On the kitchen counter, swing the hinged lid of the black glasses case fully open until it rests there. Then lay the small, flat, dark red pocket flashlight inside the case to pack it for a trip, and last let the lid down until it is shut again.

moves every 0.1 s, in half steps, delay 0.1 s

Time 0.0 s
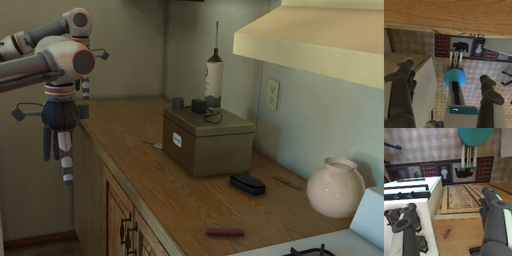C516 R436588467500600500458500591126t500425645i523574647m500574647r477574647e383550405 L413576607500600500542500409126t500576645i523426647m500426647r477426647e339558602

hold
Ri500503499r500503499
Ri500511495r500511495
Ri500517491r500517491
Ri500521487r500521487
Ri500517489r500517489
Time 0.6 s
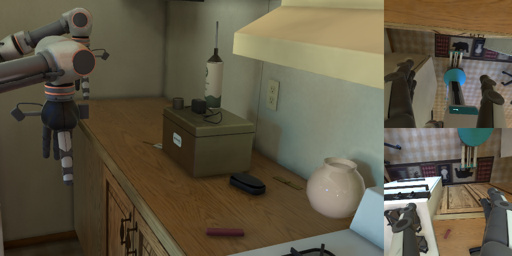C516 R436588467500600500458500591126t500425645i523589639m500574647r477589639e383550405 L412576607500600500542500409126t500576645i523426647m500426647r477426647e339558602

Ri500512492r500512492
Ri500508494r500508494
hold
Rt500501500
R505504507502486496500t500506500m500494500
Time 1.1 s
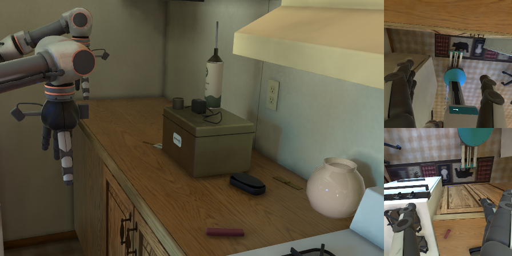C516 R436588467500600500458500591126t500424645i523602630m500574647r477602630e383550405 L413576607500600500542500409126t500576645i523426647m500426647r477426647e339558602

R513508521503464492500t500512500m500489500
R520514532502442486500t500511500m500489500
R527520541502426480500t500510499m500490499
R530522547499416478500t500508499m500489499e523518505
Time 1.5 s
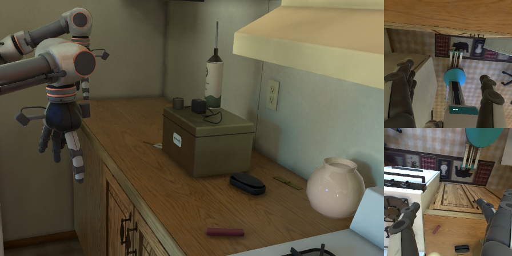C516 R439591472508600503431503572109t500435645i523602629m500562647r477602629e386552406 L412576607500600500542500409126t500576645i523426647m500426647r477426647e339558602

R530522549497414476500t500506500m500489500e525520505
R530522549495416472500t500506500m500488500e521518506
R528522549492416471500t500506500m500487500e519516506
R528522549488416471500t500508500m500488500e519514510
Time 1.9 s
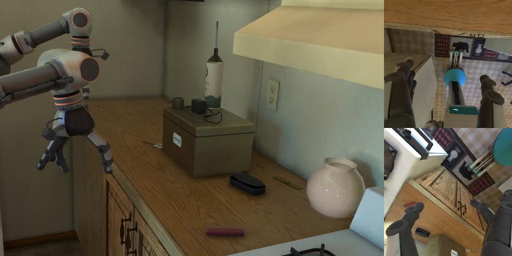C516 R446596483523597509403521515089t500442645i523603629m500549647r477602629e391556408 L413576607500600500542500409126t500576645i523426647m500426647r477426647e339558602

R530522547484418470500t500508500m500488500e518514512
R530522549482420468500t500509500m500488500e518514512
R530522549480420466500t500509500m500488500e518512512
R530522547476422465500t500509500m500488500e518510514
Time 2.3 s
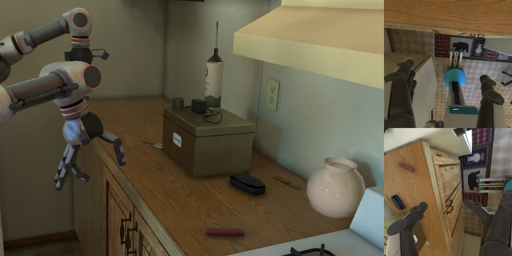C516 R453601494537592516421540453066t500451645i523603629m500535647r477603629e395559412 L413576607500600500542500409126t500576645i523426647m500426647r477426647e339558602

R528524547471424463500t500509500m500495500e516512516
R528524549469426461500t500509500m500495500e517510520
R530522549467428460500t500511500m500498500e517508520
R530522547465430460500t500512500e515506522
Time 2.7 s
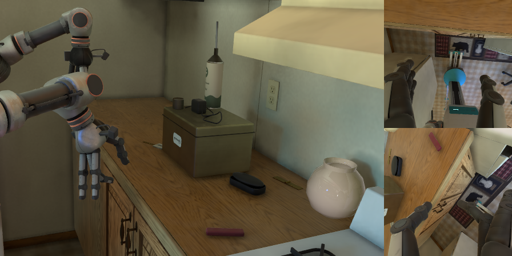C516 R460606505550584522474539412048t500460645i523603629m500526647r477603629e399561416 L413576607500600500542500409126t500576645i523426647m500426647r477426647e339558602

R527522543465436462500t500508500e513506523
R525518539468446466500t500507498i500499501m500488497r500499501e511506523
R520516534470454469500t500503499i500500499m500499500r500500499
R515510520479470478500t500505499m500496499
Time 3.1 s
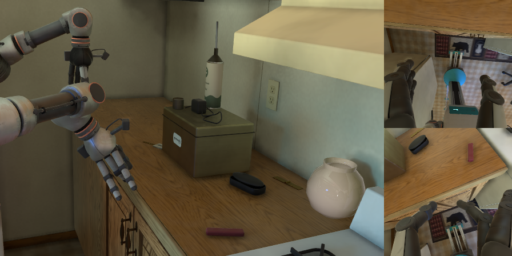C516 R466610514561575527525514404033t500470645i523602630m500521646r477602630e402562422 L413576607500600500542500409126t500576645i523426647m500426647r477426647e340558601

R505504507t500503500m500506501
Ri500504496m500504501r500504496
Ri500504496r500504496
R500500500500500500500i500504496r500504496
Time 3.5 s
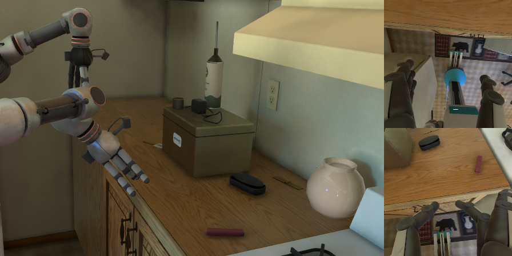C516 R467611516563572528535506406033t500473644i523599632m500524646r477599632e402562423 L412576607500600500542500409126t500576645i523426647m500426647r477426647e340558601

Ri500504496r500504496 B503500501
Ri500504496r500504496 B512500502
Ri500504496r500504496 B524500504
B535500507
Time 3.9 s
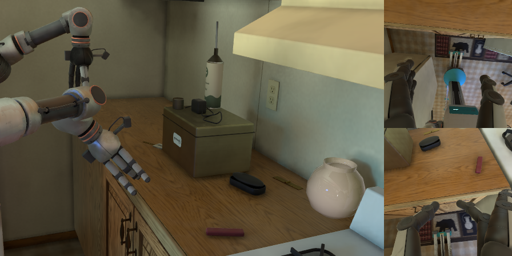C516 R470610518564572528535506407033t500474644i523599632m500525647r477599632e407562425 L414575609501600500542500409126t500576645i523426647m500426647r477426647e344558604

B545499509
B553499510
Rr500504496 B559499512
Ri500504496 B562498513
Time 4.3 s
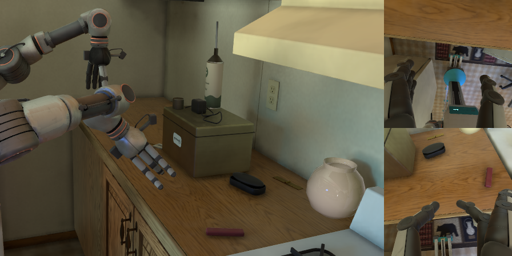C516 R489611532563572530538506408033t500474644i523599632m500525647r477599633e430562439 L431576621500600500545500411126t500576645i523426647m500426647r477426647e361558615

B563497513
Rr500504496 B563496512
Ri500504496 B560496512
B555496511
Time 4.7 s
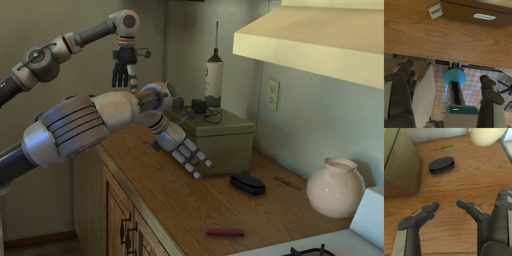C516 R514611551561572532541505409033t500474644i523599633m500525647r477598633e458562455 L452576638500600500548500412126t500576645i523426647m500426647r477426647e382558628

Rr500504496 B548497509
Ri500504496 B540497508
B530496506
Rr500504496 B518498504
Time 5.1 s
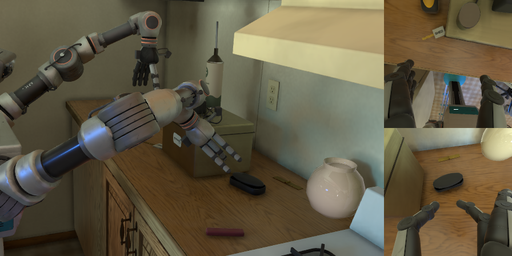C516 R531611565560572534544505410033t500474644i523598633m500525647r477598633e477562466 L468577650500600500551500414126t500576645i523426647m500426647r477426647e397558637

Ri500504496
hold
hold
Rr500504496
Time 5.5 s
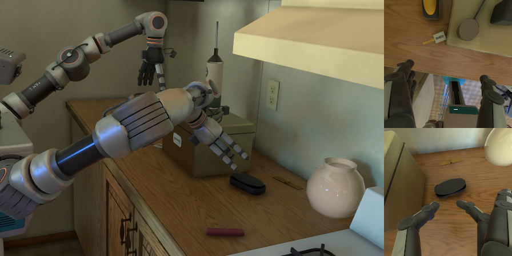C516 R533610567560572534544505411033t500474644i523598633m500525647r477598633e478562467 L469576651500600500551500414126t500576645i523426647m500426647r477426647e397558638

Ri500504496
hold
hold
Rr500504496
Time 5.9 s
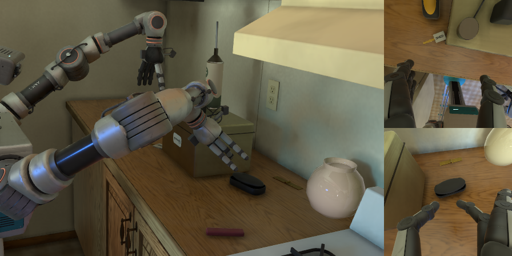C516 R534611567560572534544505410033t500474644i523598633m500525647r477598633e478562467 L469576652500600500551500414126t500576645i523426647m500426647r477426647e397558638

Ri500504496
hold
R502504502
R507520507
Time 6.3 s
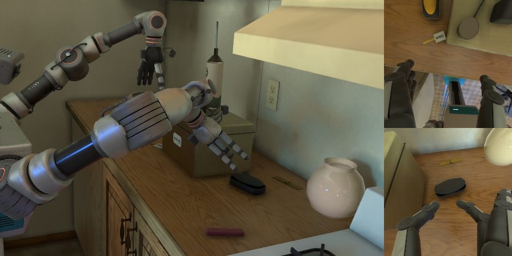C516 R534611567560572534544506411033t500474644i523598634m500525647r477597634e478562467 L469576651500600500551500414126t500576645i523426647m500426647r477426647e397558638

R514540514500502500500i500504496r500504496
R523560521
R525568525500502500500
R521558522
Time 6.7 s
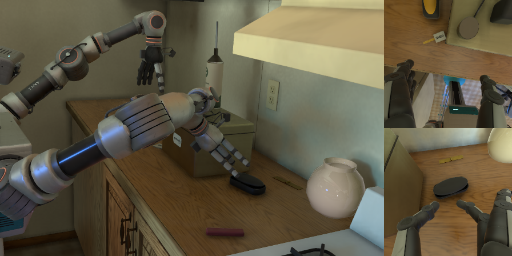C516 R537621570560572533543505410033t500474644i523597634m500525647r477597634e481565473 L469576651500600500551500414126t500576645i523426647m500426647r477426647e397558638

R514540514i500504497r500504497e514520518
R507520505
hold
Ri500504496r500504496
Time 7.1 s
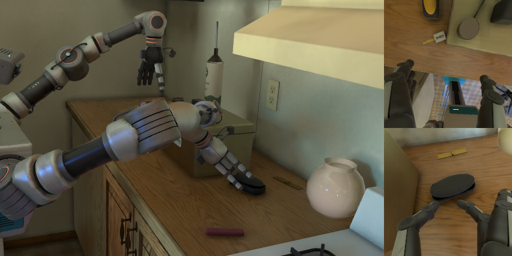C516 R540628573561572533543505410033t500474644i523599633m500525647r477599633e483568476 L469576651500600500551500414126t500576645i523426647m500426647r477426647e397558638

hold
R500502502i500504497r500504497
R505512505r500502498
R511524509r500504496
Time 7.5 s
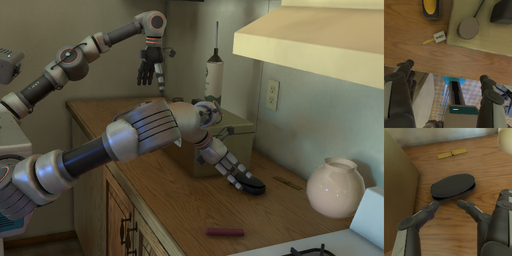C516 R540629573561572533543505410033t500474644i523601631m500525647r477600631e483568476 L469576651500600500551500414126t500576645i523426647m500426647r477426647e397558638

R515532510500502500500i500501499r500502498
R516530512e514526514
R514520514e518534512
R514512512498502498500e515532510
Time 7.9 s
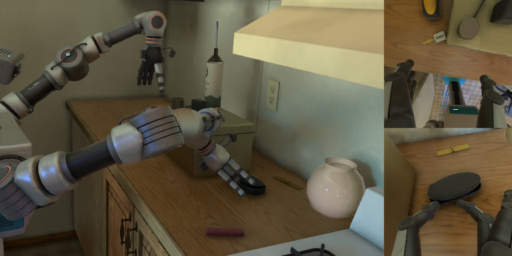C516 R544636576561572532542505409033t500474644i523602629m500525647r477603629e486573480 L469576651500600500551500414126t500576645i523426647m500426647r477426647e397558638

R509508507496502497500e511524511
R502508502494500497500e509520505
R500512500498500498500t500499501e508518499
R502516500502500502500t500499501
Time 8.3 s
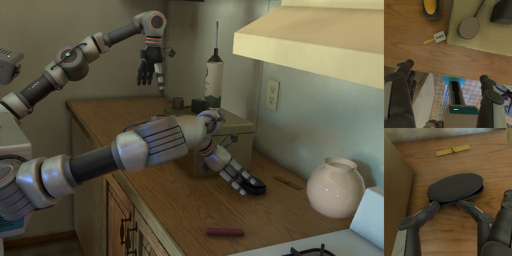C516 R544636577562572530542502409033t500474644i523602629m500525647r477603629e489578481 L469576651500600500551500414126t500576645i523426647m500426647r477426647e397558638

R502518498502498502500
R504520498500496500500
R504520500496492498500
R504518502492486497500t500498501
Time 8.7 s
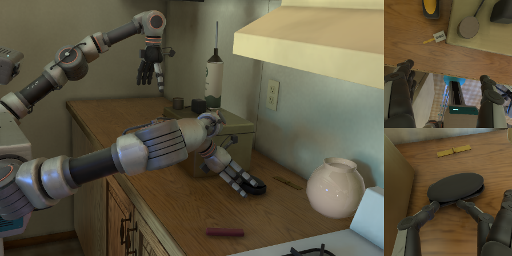C516 R545637577562571534544504410033t500474644i523602629m500524646r477603629e489579479 L469576651500600500551500414126t500576645i523426647m500426647r477426647e397558638

R506516501487484493500
R506516501483486490500m500501500
R504514502478484487500
R504514502474482483500t500498502e498494514
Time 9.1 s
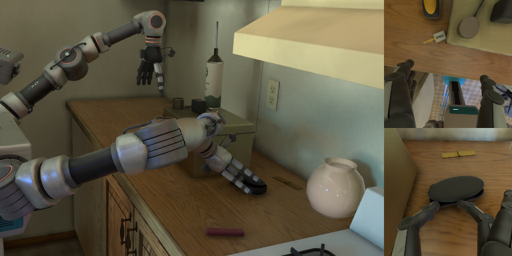C516 R545636578564569534554492416033t500474644i523602629m500526646r477603629e488577480 L469576651500600500551500414126t500576645i523426647m500426647r477426647e397558638

R504512502471480479500t500497502e502502514
R504512502469478478500e503508510
R504512502467472476500e501502506
R506510501467466474500t500496501e500500500
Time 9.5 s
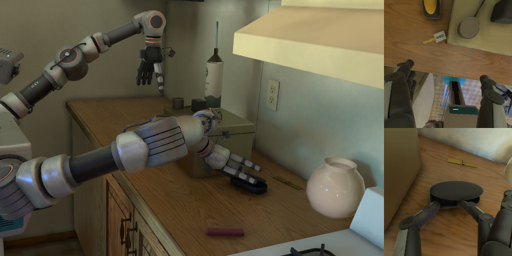C516 R545634579569564532564467430033t500476645i523602629m500526646r477603629e488577481 L469576651500600500551500414126t500576645i523426647m500426647r477426647e397558638

R506508501471462475500
R508506499479462478500t500494501m500499500
R511502493497476490500m500499501
R514498486512490503500t500493502
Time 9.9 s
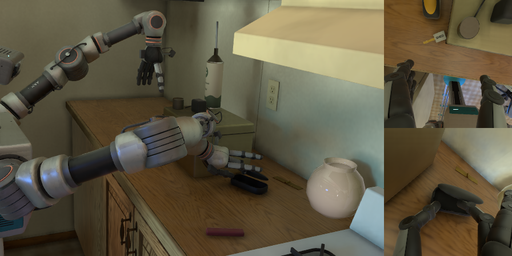C516 R546633579569559542572450451033t500474645i523602629m500525647r477603629e488578476 L469576651500600500551500414126t500576645i523426647m500426647r477426647e397558638

R511498491513496505500
R505500495t500496501m500500499
Rt500498500m500500499
hold
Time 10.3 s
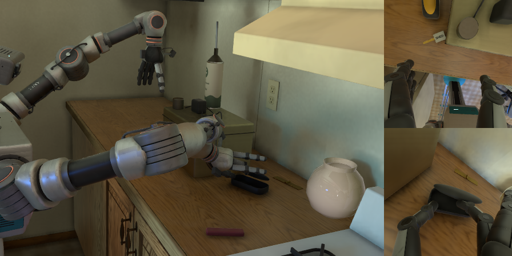C516 R548633578567558546574454450037t500470646i523602629m500524646r477603629e488579473 L469576651500600500551500414126t500576645i523426647m500426647r477426647e397558638

R500502500t500500499
hold
R515502488510504503500t500495499m500506500
R541504469531508506500t500492499m500508500e503524457
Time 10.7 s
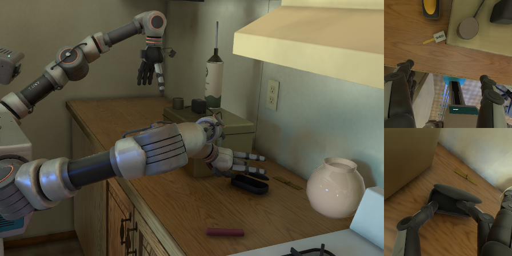C516 R549633577567557547573456448038t500470645i523602629m500525646r477603629e489580472 L469576652500600500551500414126t500576645i523426647m500426647r477426647e397558638

R548508466530502498500t500493499e501522456
R534514480508488479500t500498500e501514476
R516514500489474475500e499500492
R507512507478464487500e495484505
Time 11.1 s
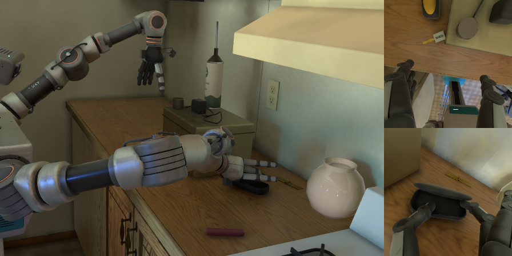C516 R556633573568546558574455450048t500467645i523602629m500532646r477603629e489582466 L469576651500600500551500414126t500576645i523426647m500426647r477426647e397558638

R511512507475462495500e497490506
R515510506475466497500
R515508506476468499500
R513508508474468503500t500495501e517544510
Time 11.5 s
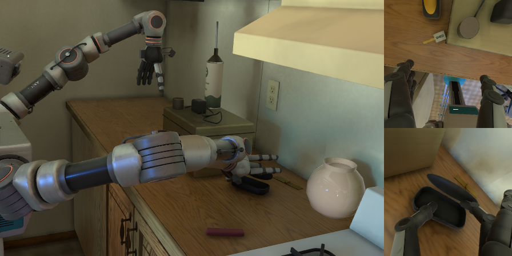C516 R557633576552556564582448478045t500469644i523602629m500532646r477603629e489585466 L469576651500600500551500414126t500576645i523426647m500426647r477426647e397558638

R509508511472470505500t500494501m500501501e511522525
R506506513474474503500e508508535
R503506512478478503500t500494501e506504535
R503504508486486502500e503500524
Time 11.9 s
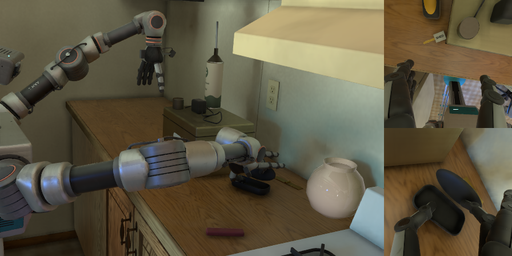C516 R559634578538569561586449504048t500467645i523602629m500532647r477603629e491587473 L469576651500600500551500414126t500576645i523426647m500426647r477426647e397558638

R500500502496496498500
R495488495505510495500
R491472489513516492500t500496500
R484450482511510495500t500500499
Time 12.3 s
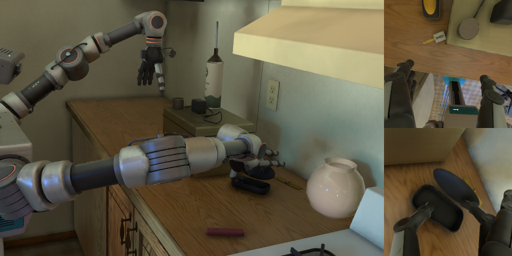C516 R558631577543566561585447498052t500463646i523602629m500533647r477603629e490583471 L469576651500600500551500414126t500576645i523426647m500426647r477426647e397558638

R479446480t500502499m500500499
R487466490t500503499
hold
hold
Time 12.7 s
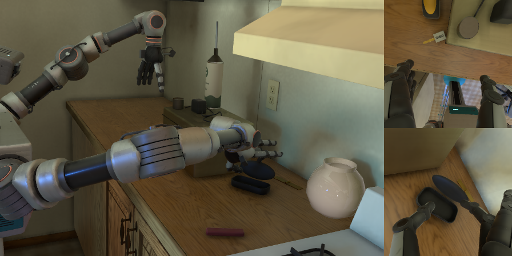C516 R555623574544565562584446496050t500465645i523602629m500533646r477603629e488579467 L469576651500600500551500414126t500576645i523426647m500426647r477426647e397558638

Rt500501500
R498498496500504504500t500497500m500504500
R492490485508514515500t500491500m500510500
R484484472514524529500t500485500m500515500
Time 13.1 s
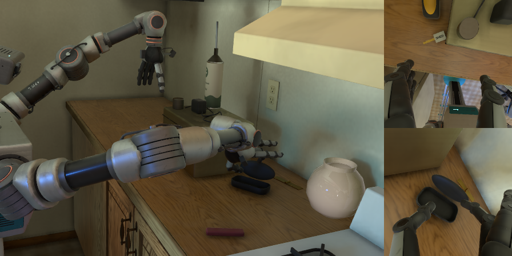C516 R555622573544566561587451491055t500463645i523602629m500536646r477603629e487578466 L469576651500600500551500414126t500576645i523426647m500426647r477426647e397558638

R479482456519534542500t500482500m500518500
R477480444524542549500t500481500m500519500
R479484440525546553500t500483500m500519500
R479486440523548556500t500479500m500519500
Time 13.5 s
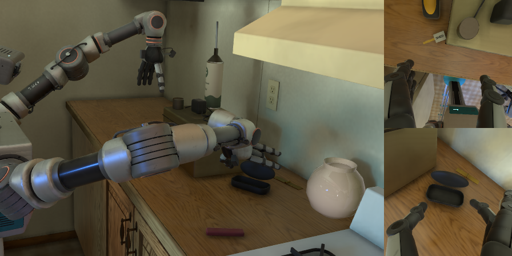C516 R550618561538570561590488458097t500443645i523602629m500558647r477603629e483575456 L469576651500600500551500414126t500576645i523426647m500426647r477426647e397558638

R479488440521548554500t500483501m500516500
R480490438518548552500
R480492436516550552500t500495500
R480494436517550554500t500496499e481504458
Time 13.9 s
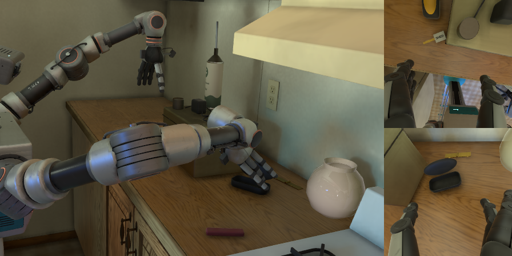C516 R545616548531575559564529429126t500427646i523602629m500574647r477603629e478572446 L469576651500600500551500414126t500576645i523426647m500426647r477426647e397558638

R482496438516550552500
R484498437514552553500t500498499
R482500438512552553500
R482500438510552551500
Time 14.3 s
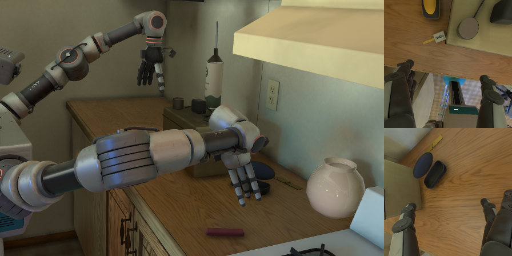C516 R541616534523579557514556418126t500425645i523602629m500574647r477603629e473574437 L469576651500600500551500414126t500576645i523426647m500426647r477426647e397558638

R484502437508554551500
R484504435508556549500
R484506435506556550500
R484510437506554550500
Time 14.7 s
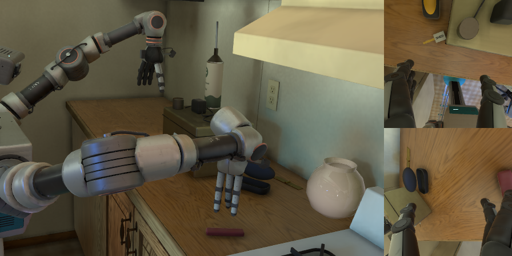C516 R537617519515582555458556428126t500425645i523602629m500574647r477603629e468574429 L469576651500600500551500414126t500576645i523426647m500426647r477426647e397558638

R484512437504556550500
R484514437502556550500
R485518439502556548500
R487526443500556546500
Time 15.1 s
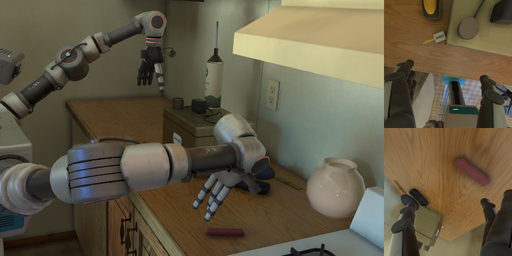C516 R533620505507585553415533458126t500425645i523602629m500574647r477603629e463575423 L469576651500600500551500414126t500576645i523426647m500426647r477426647e397558638

R490532451497552545500e490512483
R491534463497548539500
R495534476498538531500
R499526488499526522500
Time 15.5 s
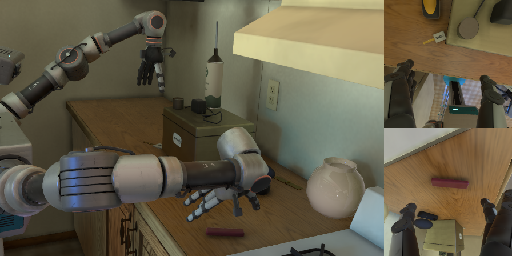C516 R531627497500586551400505492126t500425645i523602629m500574647r477603629e462578420 L469576651500600500551500414126t500576645i523426647m500426647r477426647e397558638

R500514496497514512500
R500504500498504502500
hold
hold
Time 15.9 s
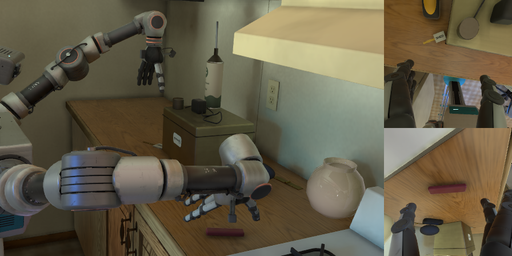C516 R531629496499587550400500499126t500425645i523602629m500574647r477603629e462577421 L469576651500600500551500414126t500576645i523426647m500426647r477426647e397558638

R499514506t500504500m500497500
R499530512t500509500m500491500
R498544514t500512500m500489500
R497550512t500511500m500489500
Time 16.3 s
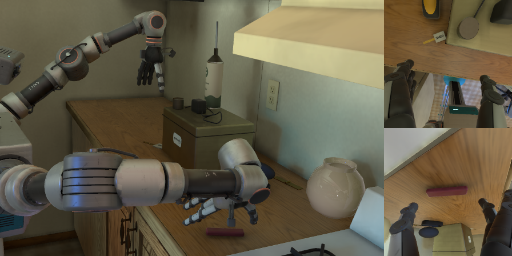C516 R530635499499587550400500498115t500432645i523602629m500566647r477603629e463579421 L469576651500600500551500414126t500576645i523426647m500426647r477426647e397558638

R499542506t500509499m500490499
R498528502t500507500m500490500
R500514502500502500500t500506500m500496500
R500504500
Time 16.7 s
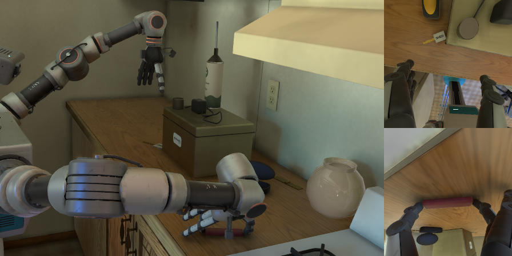C516 R530641500500587550400500499098t500440645i523602629m500556647r477603629e464581421 L469576651500600500551500414126t500576645i523426647m500426647r477426647e397558638

Rt500499501i500499501m500491501r500498502
Rt500504502i500494505m500483501r500494505
Rt500508502m500476500
Rt500510502i500494505m500479500r500494505
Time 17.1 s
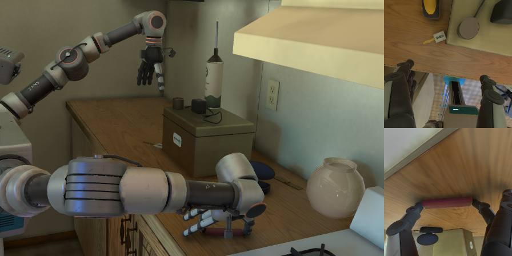C516 R530641500499587550400500499096t500440646i523598633m500553647r477599632e464581421 L469576651500600500551500414126t500576645i523426647m500426647r477426647e397558638

Rt500515500i500494505m500477499r500494505
Rt500516500i500494505r500494505
Ri500493505m500477499r500493505
Rr500493504
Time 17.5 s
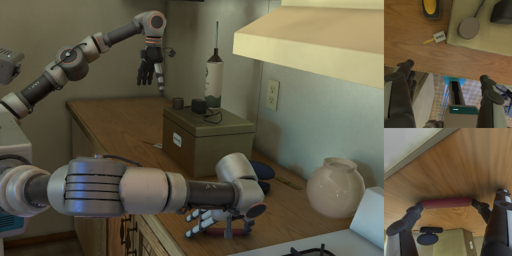C516 R530641500499587550400500499094t500441645i523593637m500553647r477592638e464581421 L469576651500600500551500414126t500576645i523426647m500426647r477426647e397558638

R500500502
R503476508t500514501i500496503r500495503
R506446517500502500500i500495503r500493504
R511428545502512500500
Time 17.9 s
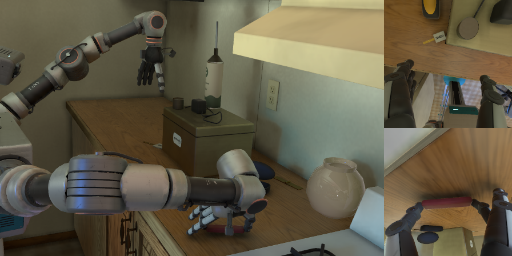C516 R531635501499587550400499500094t500441645i523589640m500553647r477585642e464577423 L469576651500600500551500414126t500576645i523426647m500426647r477426647e398558638

R517424573502522502500
R523438592502526504500i500497501
R527456604504528503500i500496502r500498501
R529472609506528503500
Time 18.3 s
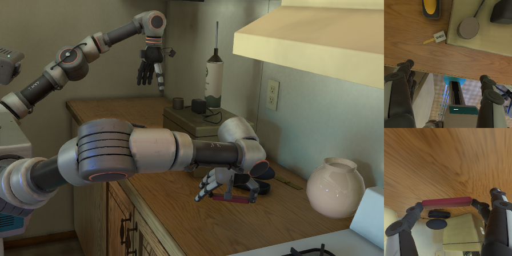C516 R536622521507586551402496519094t500441645i523584642m500553647r477581644e468565437 L469576651500600500551500414126t500576645i523426647m500426647r477426647e397558638

R529480609506528503500i500495502
R532490611506528503500
R532498613508526501500e532496583
R534506611508526501500i500497501e541522572
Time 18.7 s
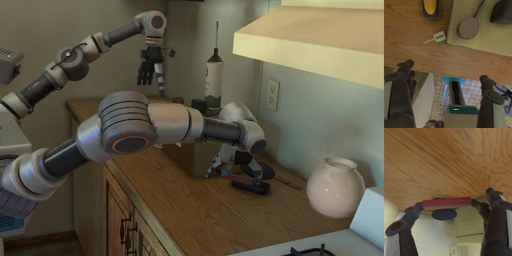C516 R543619546515584552408492538094t500440645i523580644m500552647r477580645e474560457 L469576651500600500551500414126t500576645i523426647m500426647r477426647e398558638

R535514607508526503500e545534569
R536522596510526503500e537530572
R533528587508522503500e527526571
R526528565506514501500e528538551
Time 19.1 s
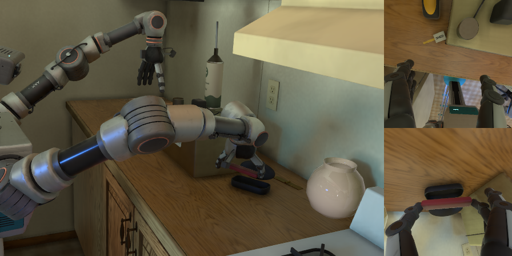C516 R550623567521582553417487554094t500440645i523578645m500552647r477580645e482566474 L469576651500600500551500414126t500576645i523426647m500426647r477426647e398558638

R521526544e527546527
R514518518e517532510
R506506503
hold
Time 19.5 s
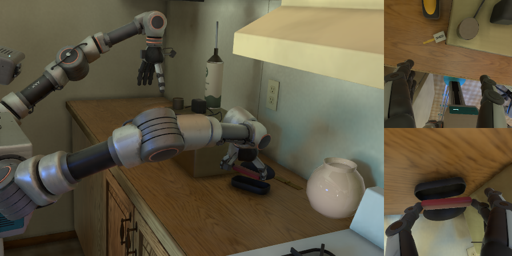C516 R553627573523581554418486556094t500440645i523578645m500552647r477580645e486573478 L470576651500600500551500414126t500576645i523426647m500426647r477426647e397558638

hold
R502510504500502500500
R507520509e509520505
R510526515e515534508
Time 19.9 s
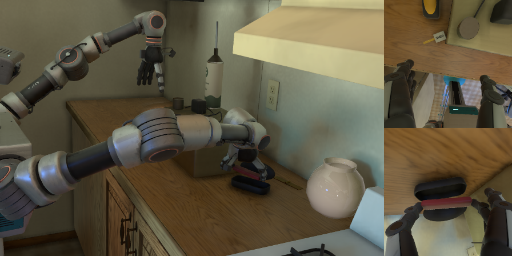C516 R554629574523581554419486556094t500440645i523578645m500552647r477580645e487575479 L469576651500600500551500414126t500576645i523426647m500426647r477426647e397558638

R512528517e513534510
R510532515e511530511
R505534511500502500500e511528509
R503526506
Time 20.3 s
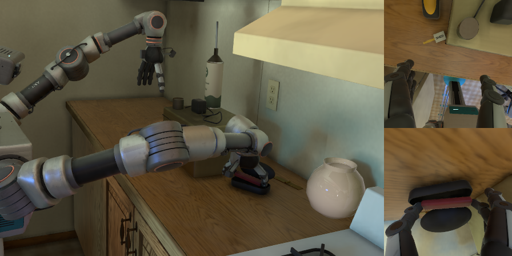C516 R556635577523581554419486557094t500440645i523578645m500552647r477580645e490580481 L469576651500600500551500414126t500576645i523426647m500426647r477426647e397558638

R500516502
R500508500
hold
hold
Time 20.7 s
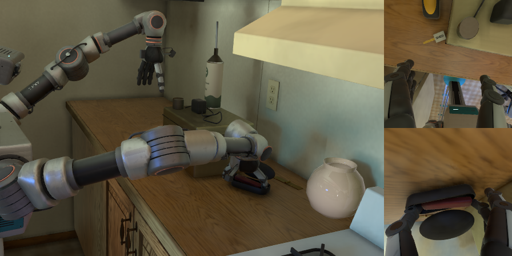C516 R556638578524581554419486557094t500440645i523578645m500552647r477580645e491583481 L469576651500600500551500414126t500576645i523426647m500426647r477426647e397558638

R500504500
Rt500511501m500483500
R496504502t500504500m500494500
R495504505t500499500m500501500
R495504505t500499500
R495502505t500498500m500502500
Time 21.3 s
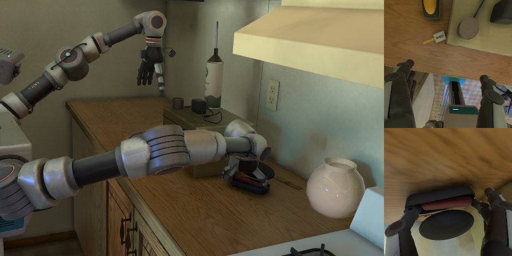C516 R555638578524581554419486557097t500439645i523578645m500554646r477580645e490582481 L469576651500600500551500414126t500576645i523426647m500426647r477426647e397558638

R496496502t500498501m500502501
R500488500t500494501i500506497m500508500r500505497
R500476498t500493501i500515492m500511500r500513492
R495466495t500495500i500515492m500508500r500514492
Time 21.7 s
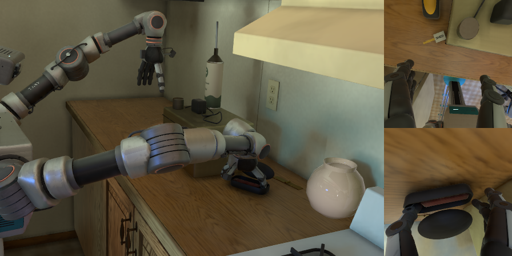C516 R555636579524581554419486557107t500434645i523580644m500559647r477582644e490581481 L469576651500600500551500414126t500576645i523426647m500426647r477426647e397558638

R495468493t500499500i500517489r500513491e497490490
R495472493498496496500i500512491r500511491
R497472492490476483500t500502500i500509493r500505496
R497466492481458472500r500509493
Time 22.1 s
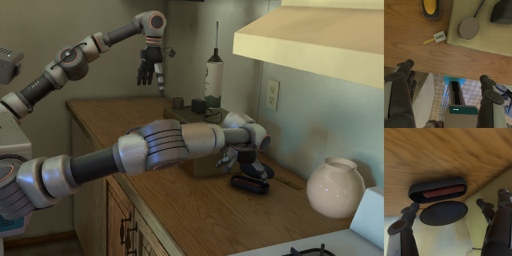C516 R554629577524581553417490554116t500432645i523599632m500565647r477595635e489578480 L469576651500600500551500414126t500576645i523426647m500426647r477426647e397558638

R497476494485468480500
Ri500501499r500504496
Rr500502498
Rr500502498
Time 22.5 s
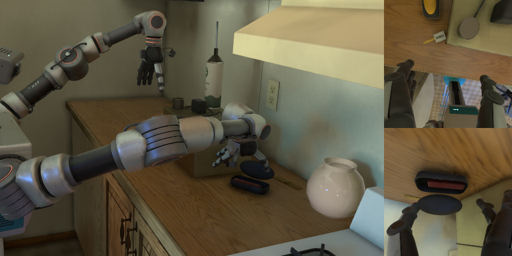C516 R553625576524582551408504538114t500433645i523602629m500565647r477601631e488577480 L469576651500600500551500414126t500576645i523426647m500426647r477426647e397558638

Rr500503498
Rr500504496
R500500496r500502498 B500500501
R503500488500502500500 B500500504
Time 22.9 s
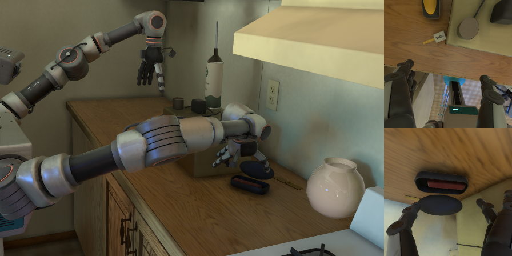C516 R553625576524582551408504538114t500434645i523602629m500565647r477602630e488577480 L469576651500600500551500414126t500576645i523426647m500426647r477426647e397558638

R505500477500504500500 B500500508
R508500467500504500500 B500500511
R509498459500506500500 B500500515
R510498452500506500500 B500500518
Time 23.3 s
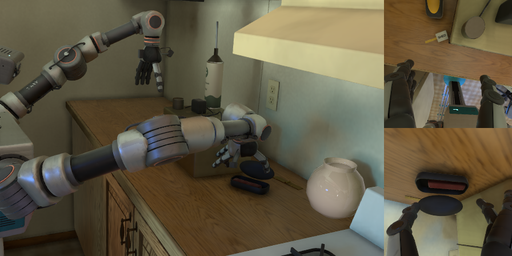C516 R553625575524582551408504538114t500434645i523602629m500565647r477603629e489576479 L466576655500600500553500415126t500576645i523426647m500426647r477426647e393558639

R512500446500508500500e497502458 B500500519
R511500444500508500500e497504456 B500500520
R511500442500508500500 B500500521
R511500444498508500500 B500500520
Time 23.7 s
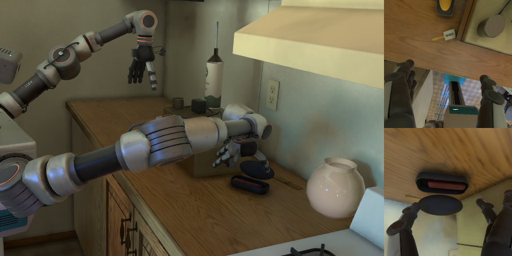C516 R553625576524582551408504538114t500434645i523602629m500565647r477603629e491576477 L458576661500600500558500419126t500576645i523426647m500426647r477426647e387558641

R510498450498508500500 B500500518
R509500457500506500500 B500500516
R508500465500504500500 B500500513
R507502473500504500500 B500500509
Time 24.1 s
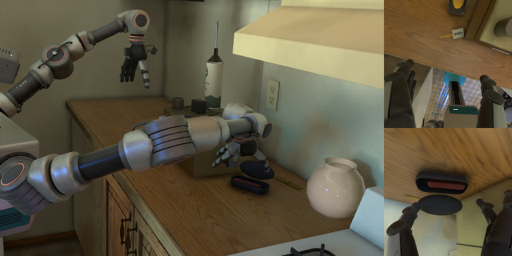C516 R553625576524582551408504538114t500434645i523602629m500565647r477603629e493576477 L451576667500600500563500422126t500576645i523426647m500426647r477426647e381558643

R504500485 B500500506
R501500494
hold
hold
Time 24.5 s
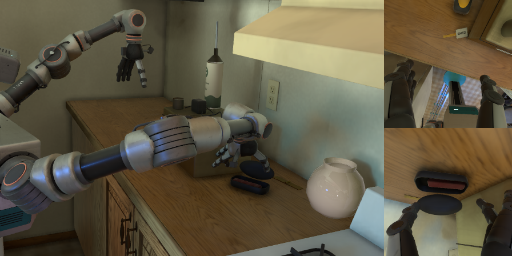C516 R553625576524582551408504538114t500434645i523602629m500565647r477603629e493576476 L449576668500600500564500423126t500576645i523426647m500426647r477426647e380558643

hold
hold
R500492500493484489500
R502482500485466478500
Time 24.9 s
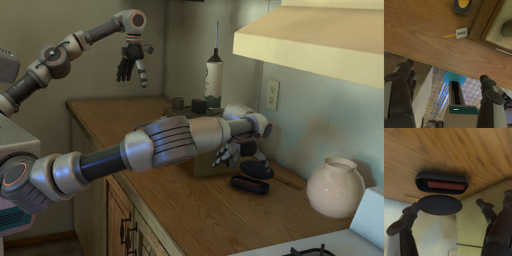C516 R553625576525582551407505536114t500434645i523602629m500565647r477603629e493575477 L449576668500600500564500423126t500576645i523426647m500426647r477426647e380558643

R504472502478450470500
R506470503472440465500
R509470505469436463500
R513474507470434465500
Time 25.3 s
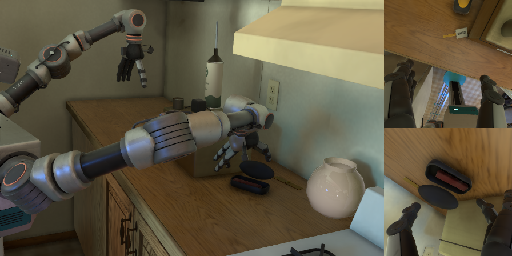C516 R554619576525585546405531494114t500433645i523602629m500565647r477603629e493573482 L449576668500600500564500423126t500576645i523426647m500426647r477426647e380558643

R517488510470434467500
R520506514472434467500e509512537
R516520514474438471500e508516529
R509526511477448475500e507514523
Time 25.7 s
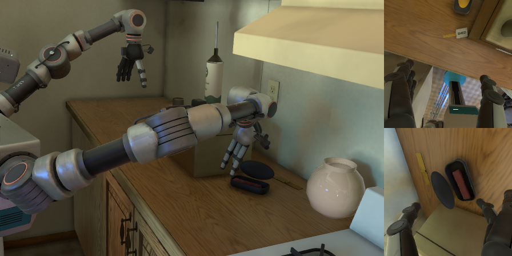C516 R558618578525588540432545442114t500433645i523602629m500565647r477603629e494575490 L449576668500600500564500423126t500576645i523426647m500426647r477426647e380558643

R505530507486470486500
R505538505
R504534503
R502528500500500500500
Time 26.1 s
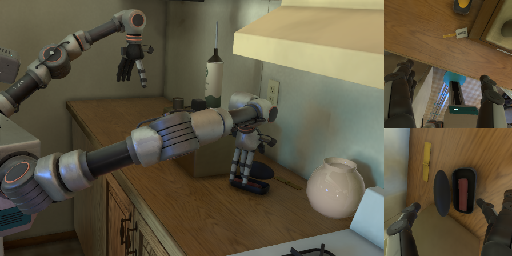C516 R559625580525589537449545427114t500433645i523602629m500565647r477603629e495578492 L449576668500600500564500423126t500576645i523426647m500426647r477426647e380558643

R500514500
hold
hold
hold
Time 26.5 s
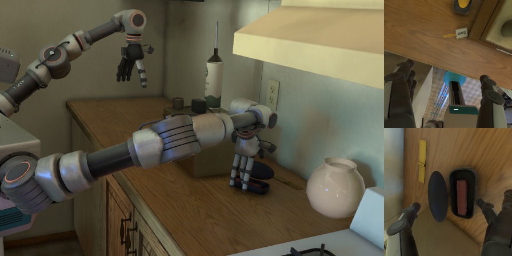C516 R559628580526589537449545427114t500433645i523602629m500565647r477603629e496579491 L449576668500600500564500423126t500576645i523426647m500426647r477426647e380558643

hold
Rt500498500i500496503m500501500r500496503
Rt500495500i500487510m500504500r500487510
Rt500493500i500478514m500507500r500478514
Rt500493500i500476514m500507500r500476514
Rr500482509
Rm500502500
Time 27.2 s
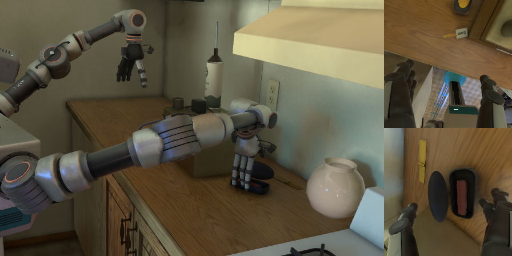C516 R559628580526589537449545427126t500426645i523580644m500573647r477580644e496579491 L449576668500600500564500423126t500576645i523426647m500426647r477426647e380558643

Ri500496502
hold
R500502500t500502500i500496501m500497500r500496501
R500512498t500508500i500491500m500491500r500491500
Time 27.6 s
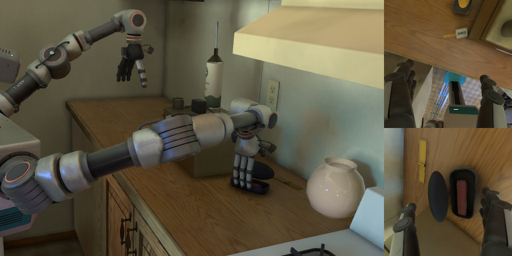C516 R559628580526589537449545427126t500425645i523574647m500573647r477574646e496579491 L449576668500600500564500423126t500576645i523426647m500426647r477426647e380558643

R498520496t500511500i500488500m500488500r500487500
R498522496502500498500t500510500i500489500m500489500r500489500
R498520496t500509499i500489500m500489500r500489500
R498514496502500500500t500507499i500489500m500489500r500488500
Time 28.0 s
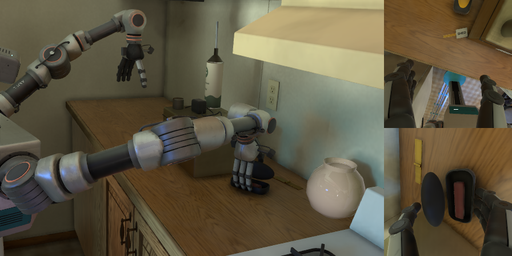C516 R559632579527589537449546427105t500437646i523560647m500559647r477559647e496580489 L449576668500600500564500423126t500576645i523426647m500426647r477426647e380558643

R496510497504500498500t500506499i500489500m500489500r500488500
R495504493509500493500t500506500i500489500m500489500r500488500
R493500491517500490500t500495500i500502500m500489500r500501500
R493498489519500488500m500489500r500504500
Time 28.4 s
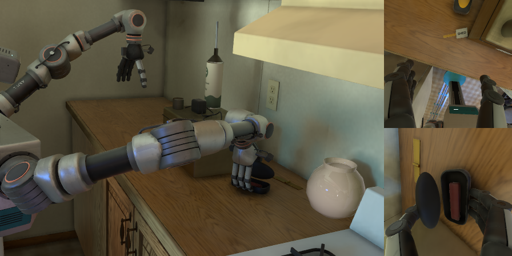C516 R558634578530586542451551430089t500441645i523549647m500548647r477548647e496580485 L449576668500600500564500423126t500576645i523426647m500426647r477426647e380558643

R493498489517500488500m500494500
R493498489515500490500t500507500i500496500m500501500r500496500
R495500491515500490500t500512501i500492500m500502500r500492500
R495502491513500490500t500512501m500501500e494502466
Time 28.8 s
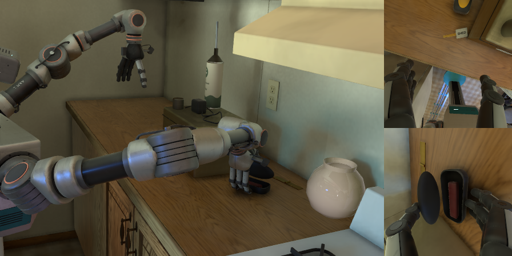C516 R557633576538576553456565438085t500440645i523550647m500544647r477548647e495582472 L449576668500600500564500423126t500576645i523426647m500426647r477426647e380558643

R493502491511498493500t500510501i500494500m500498500r500494500e492498471
R493502493511498495500t500508500i500495500m500497500r500495500
R495502495509500495500i500496500m500496500r500495500
R497504494505500495500t500506499i500496499m500496499r500495499
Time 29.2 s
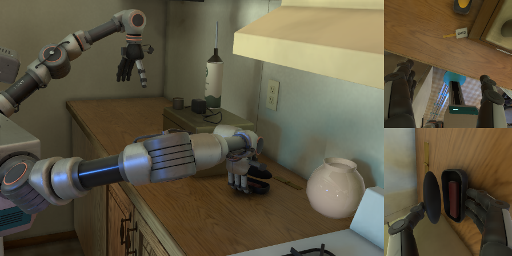C516 R555633574542569559460572444074t500450646i523544647m500541647r477542647e494582467 L449576668500600500564500423126t500576645i523426647m500426647r477426647e380558643

Rt500506499i500495499m500495499r500495499
R500500500t500506500i500495500m500495500r500495500
Rt500506499i500495500m500495500r500495500
R500500500t500506500i500495500m500495500r500495500
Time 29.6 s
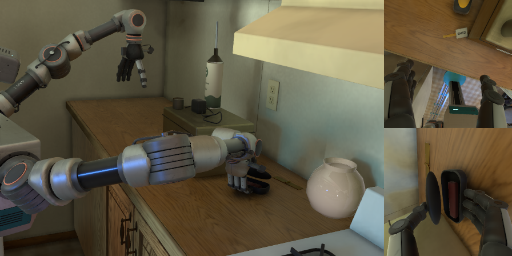C516 R555633574542568560461573444064t500455645i523538646m500537646r477536646e493582466 L449576668500600500564500423126t500576645i523426647m500426647r477426647e380558643

Rt500506500i500495500m500494500r500495500
Rt500506500i500495500m500494500r500495500
Ri500496500m500495500r500496500
R500500502500504500500i500496500m500496500r500496500
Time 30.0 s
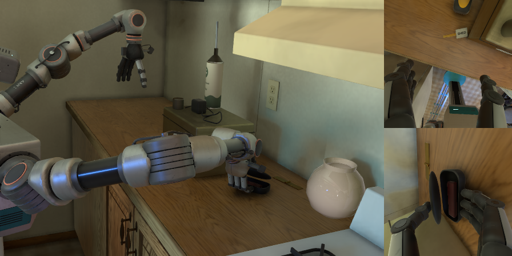C516 R555633574542568560461573444054t500460645i523534646m500532646r477532646e493582466 L449576668500600500564500423126t500576645i523426647m500426647r477426647e380558643

R500500504502506500500m500496500
R498502500504504498500i500497500
R495504495r500498500
R490500487496500502500m500498500
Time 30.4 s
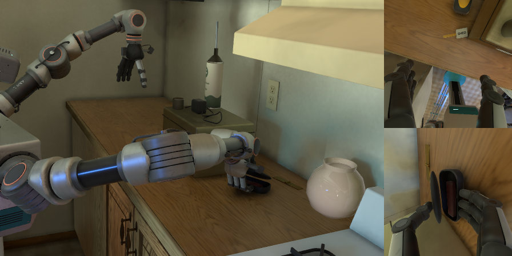C516 R555634574545567560460575447049t500461645i523530647m500528646r477528646e493581465 L449576668500600500564500423126t500576645i523426647m500426647r477426647e380558643

R488496483491500507500i500506500m500508500r500508500
R488498483483500512500t500499500i500508500m500510500r500510500
R490504487476500517500
R493506491474502519500
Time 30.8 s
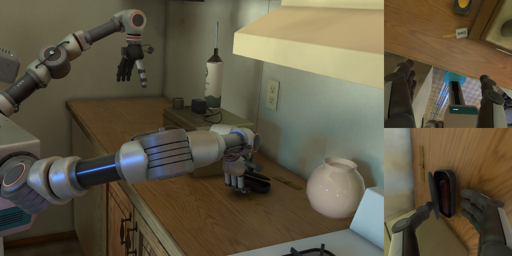C516 R552634570538577551454564438057t500461645i523536647m500536647r477536646e492578467 L449576668500600500564500423126t500576645i523426647m500426647r477426647e380558643

R495506493474502519500
R497506494476500519500
R498506496480500517500
R498504498483500512500
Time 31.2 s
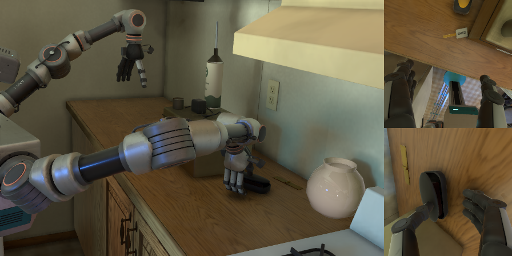C516 R551635568527589537446545429059t500461645i523537646m500537646r477537646e493576476 L449576668500600500564500423126t500576645i523426647m500426647r477426647e380558643

R498504500489500507500
R500502500494500503500
R500498500496500502500
R500482498
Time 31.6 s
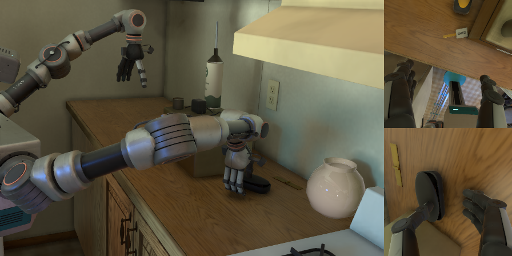C516 R551636568523592531445539426059t500461645i523537646m500537646r477537646e493575480 L449576668500600500564500423126t500576645i523426647m500426647r477426647e380558643

R500474498
R498482498
hold
hold
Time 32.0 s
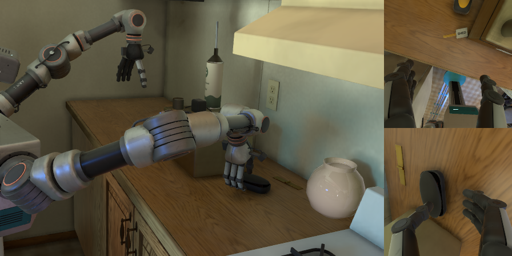C516 R550632568523592531445539426059t500461645i523537646m500537646r477537646e493573480 L449576668500600500564500423126t500576645i523426647m500426647r477426647e380558643

hold
hold
R495476495t500496500i500504500m500504500r500504500
R488452485t500491500i500510500m500510500r500510500
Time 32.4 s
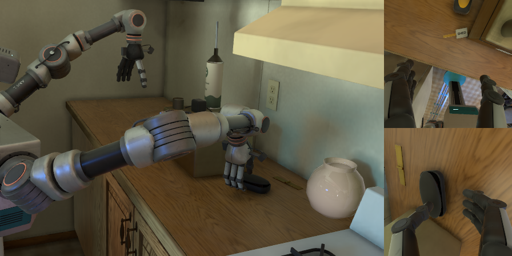C516 R550630567523592531445539426060t500460645i523538646m500538646r477538646e492573479 L449576668500600500564500423126t500576645i523426647m500426647r477426647e380558643

R472442465t500487500i500513500m500513500r500512500e483482458
R457444445t500490500i500510500m500510500e478486434
R450448434e473488423
R448454434
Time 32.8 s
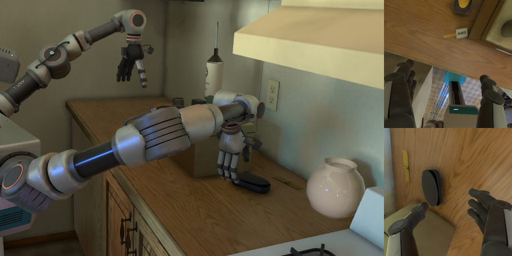C516 R542618557524592531445539426083t500449645i523550647m500550647r477549646e487569466 L449576668500600500564500423126t500576645i523426647m500426647r477426647e380558643

R457466447
R474476465
R488486483
hold
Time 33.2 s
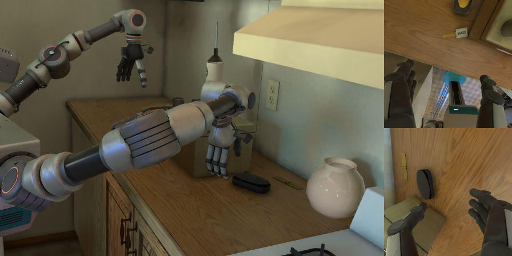C516 R535612548523592531445539426084t500449645i523550647m500550647r477550646e483568457 L449576668500600500564500423126t500576645i523426647m500426647r477426647e380558643

hold
hold
hold
hold
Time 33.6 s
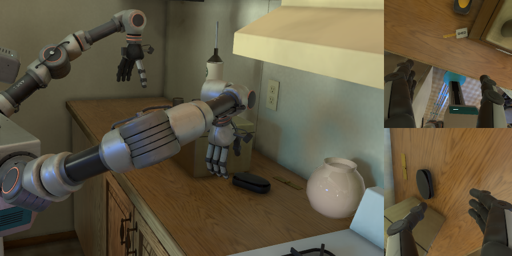C516 R535612548523592531445539426084t500448645i523550647m500550647r477550646e483568457 L449576668500600500564500423126t500576645i523426647m500426647r477426647e380558643

hold
hold
hold
hold
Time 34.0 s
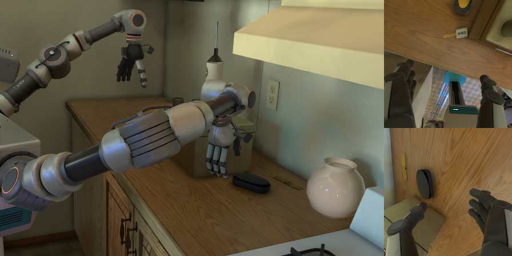C516 R535612548523592531445539426084t500448645i523550647m500550647r477550646e483568457 L449576668500600500564500423126t500576645i523426647m500426647r477426647e380558643

hold
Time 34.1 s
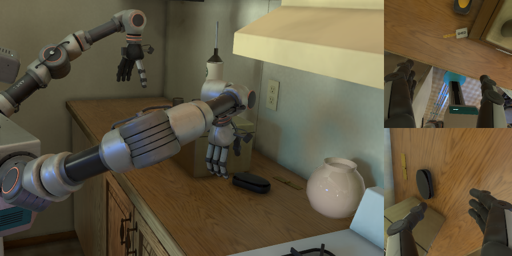C516 R535612548523592531445539426084t500448645i523550647m500550647r477550646e483568457 L449576668500600500564500423126t500576645i523426647m500426647r477426647e380558643

hold
hold
hold
hold
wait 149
done
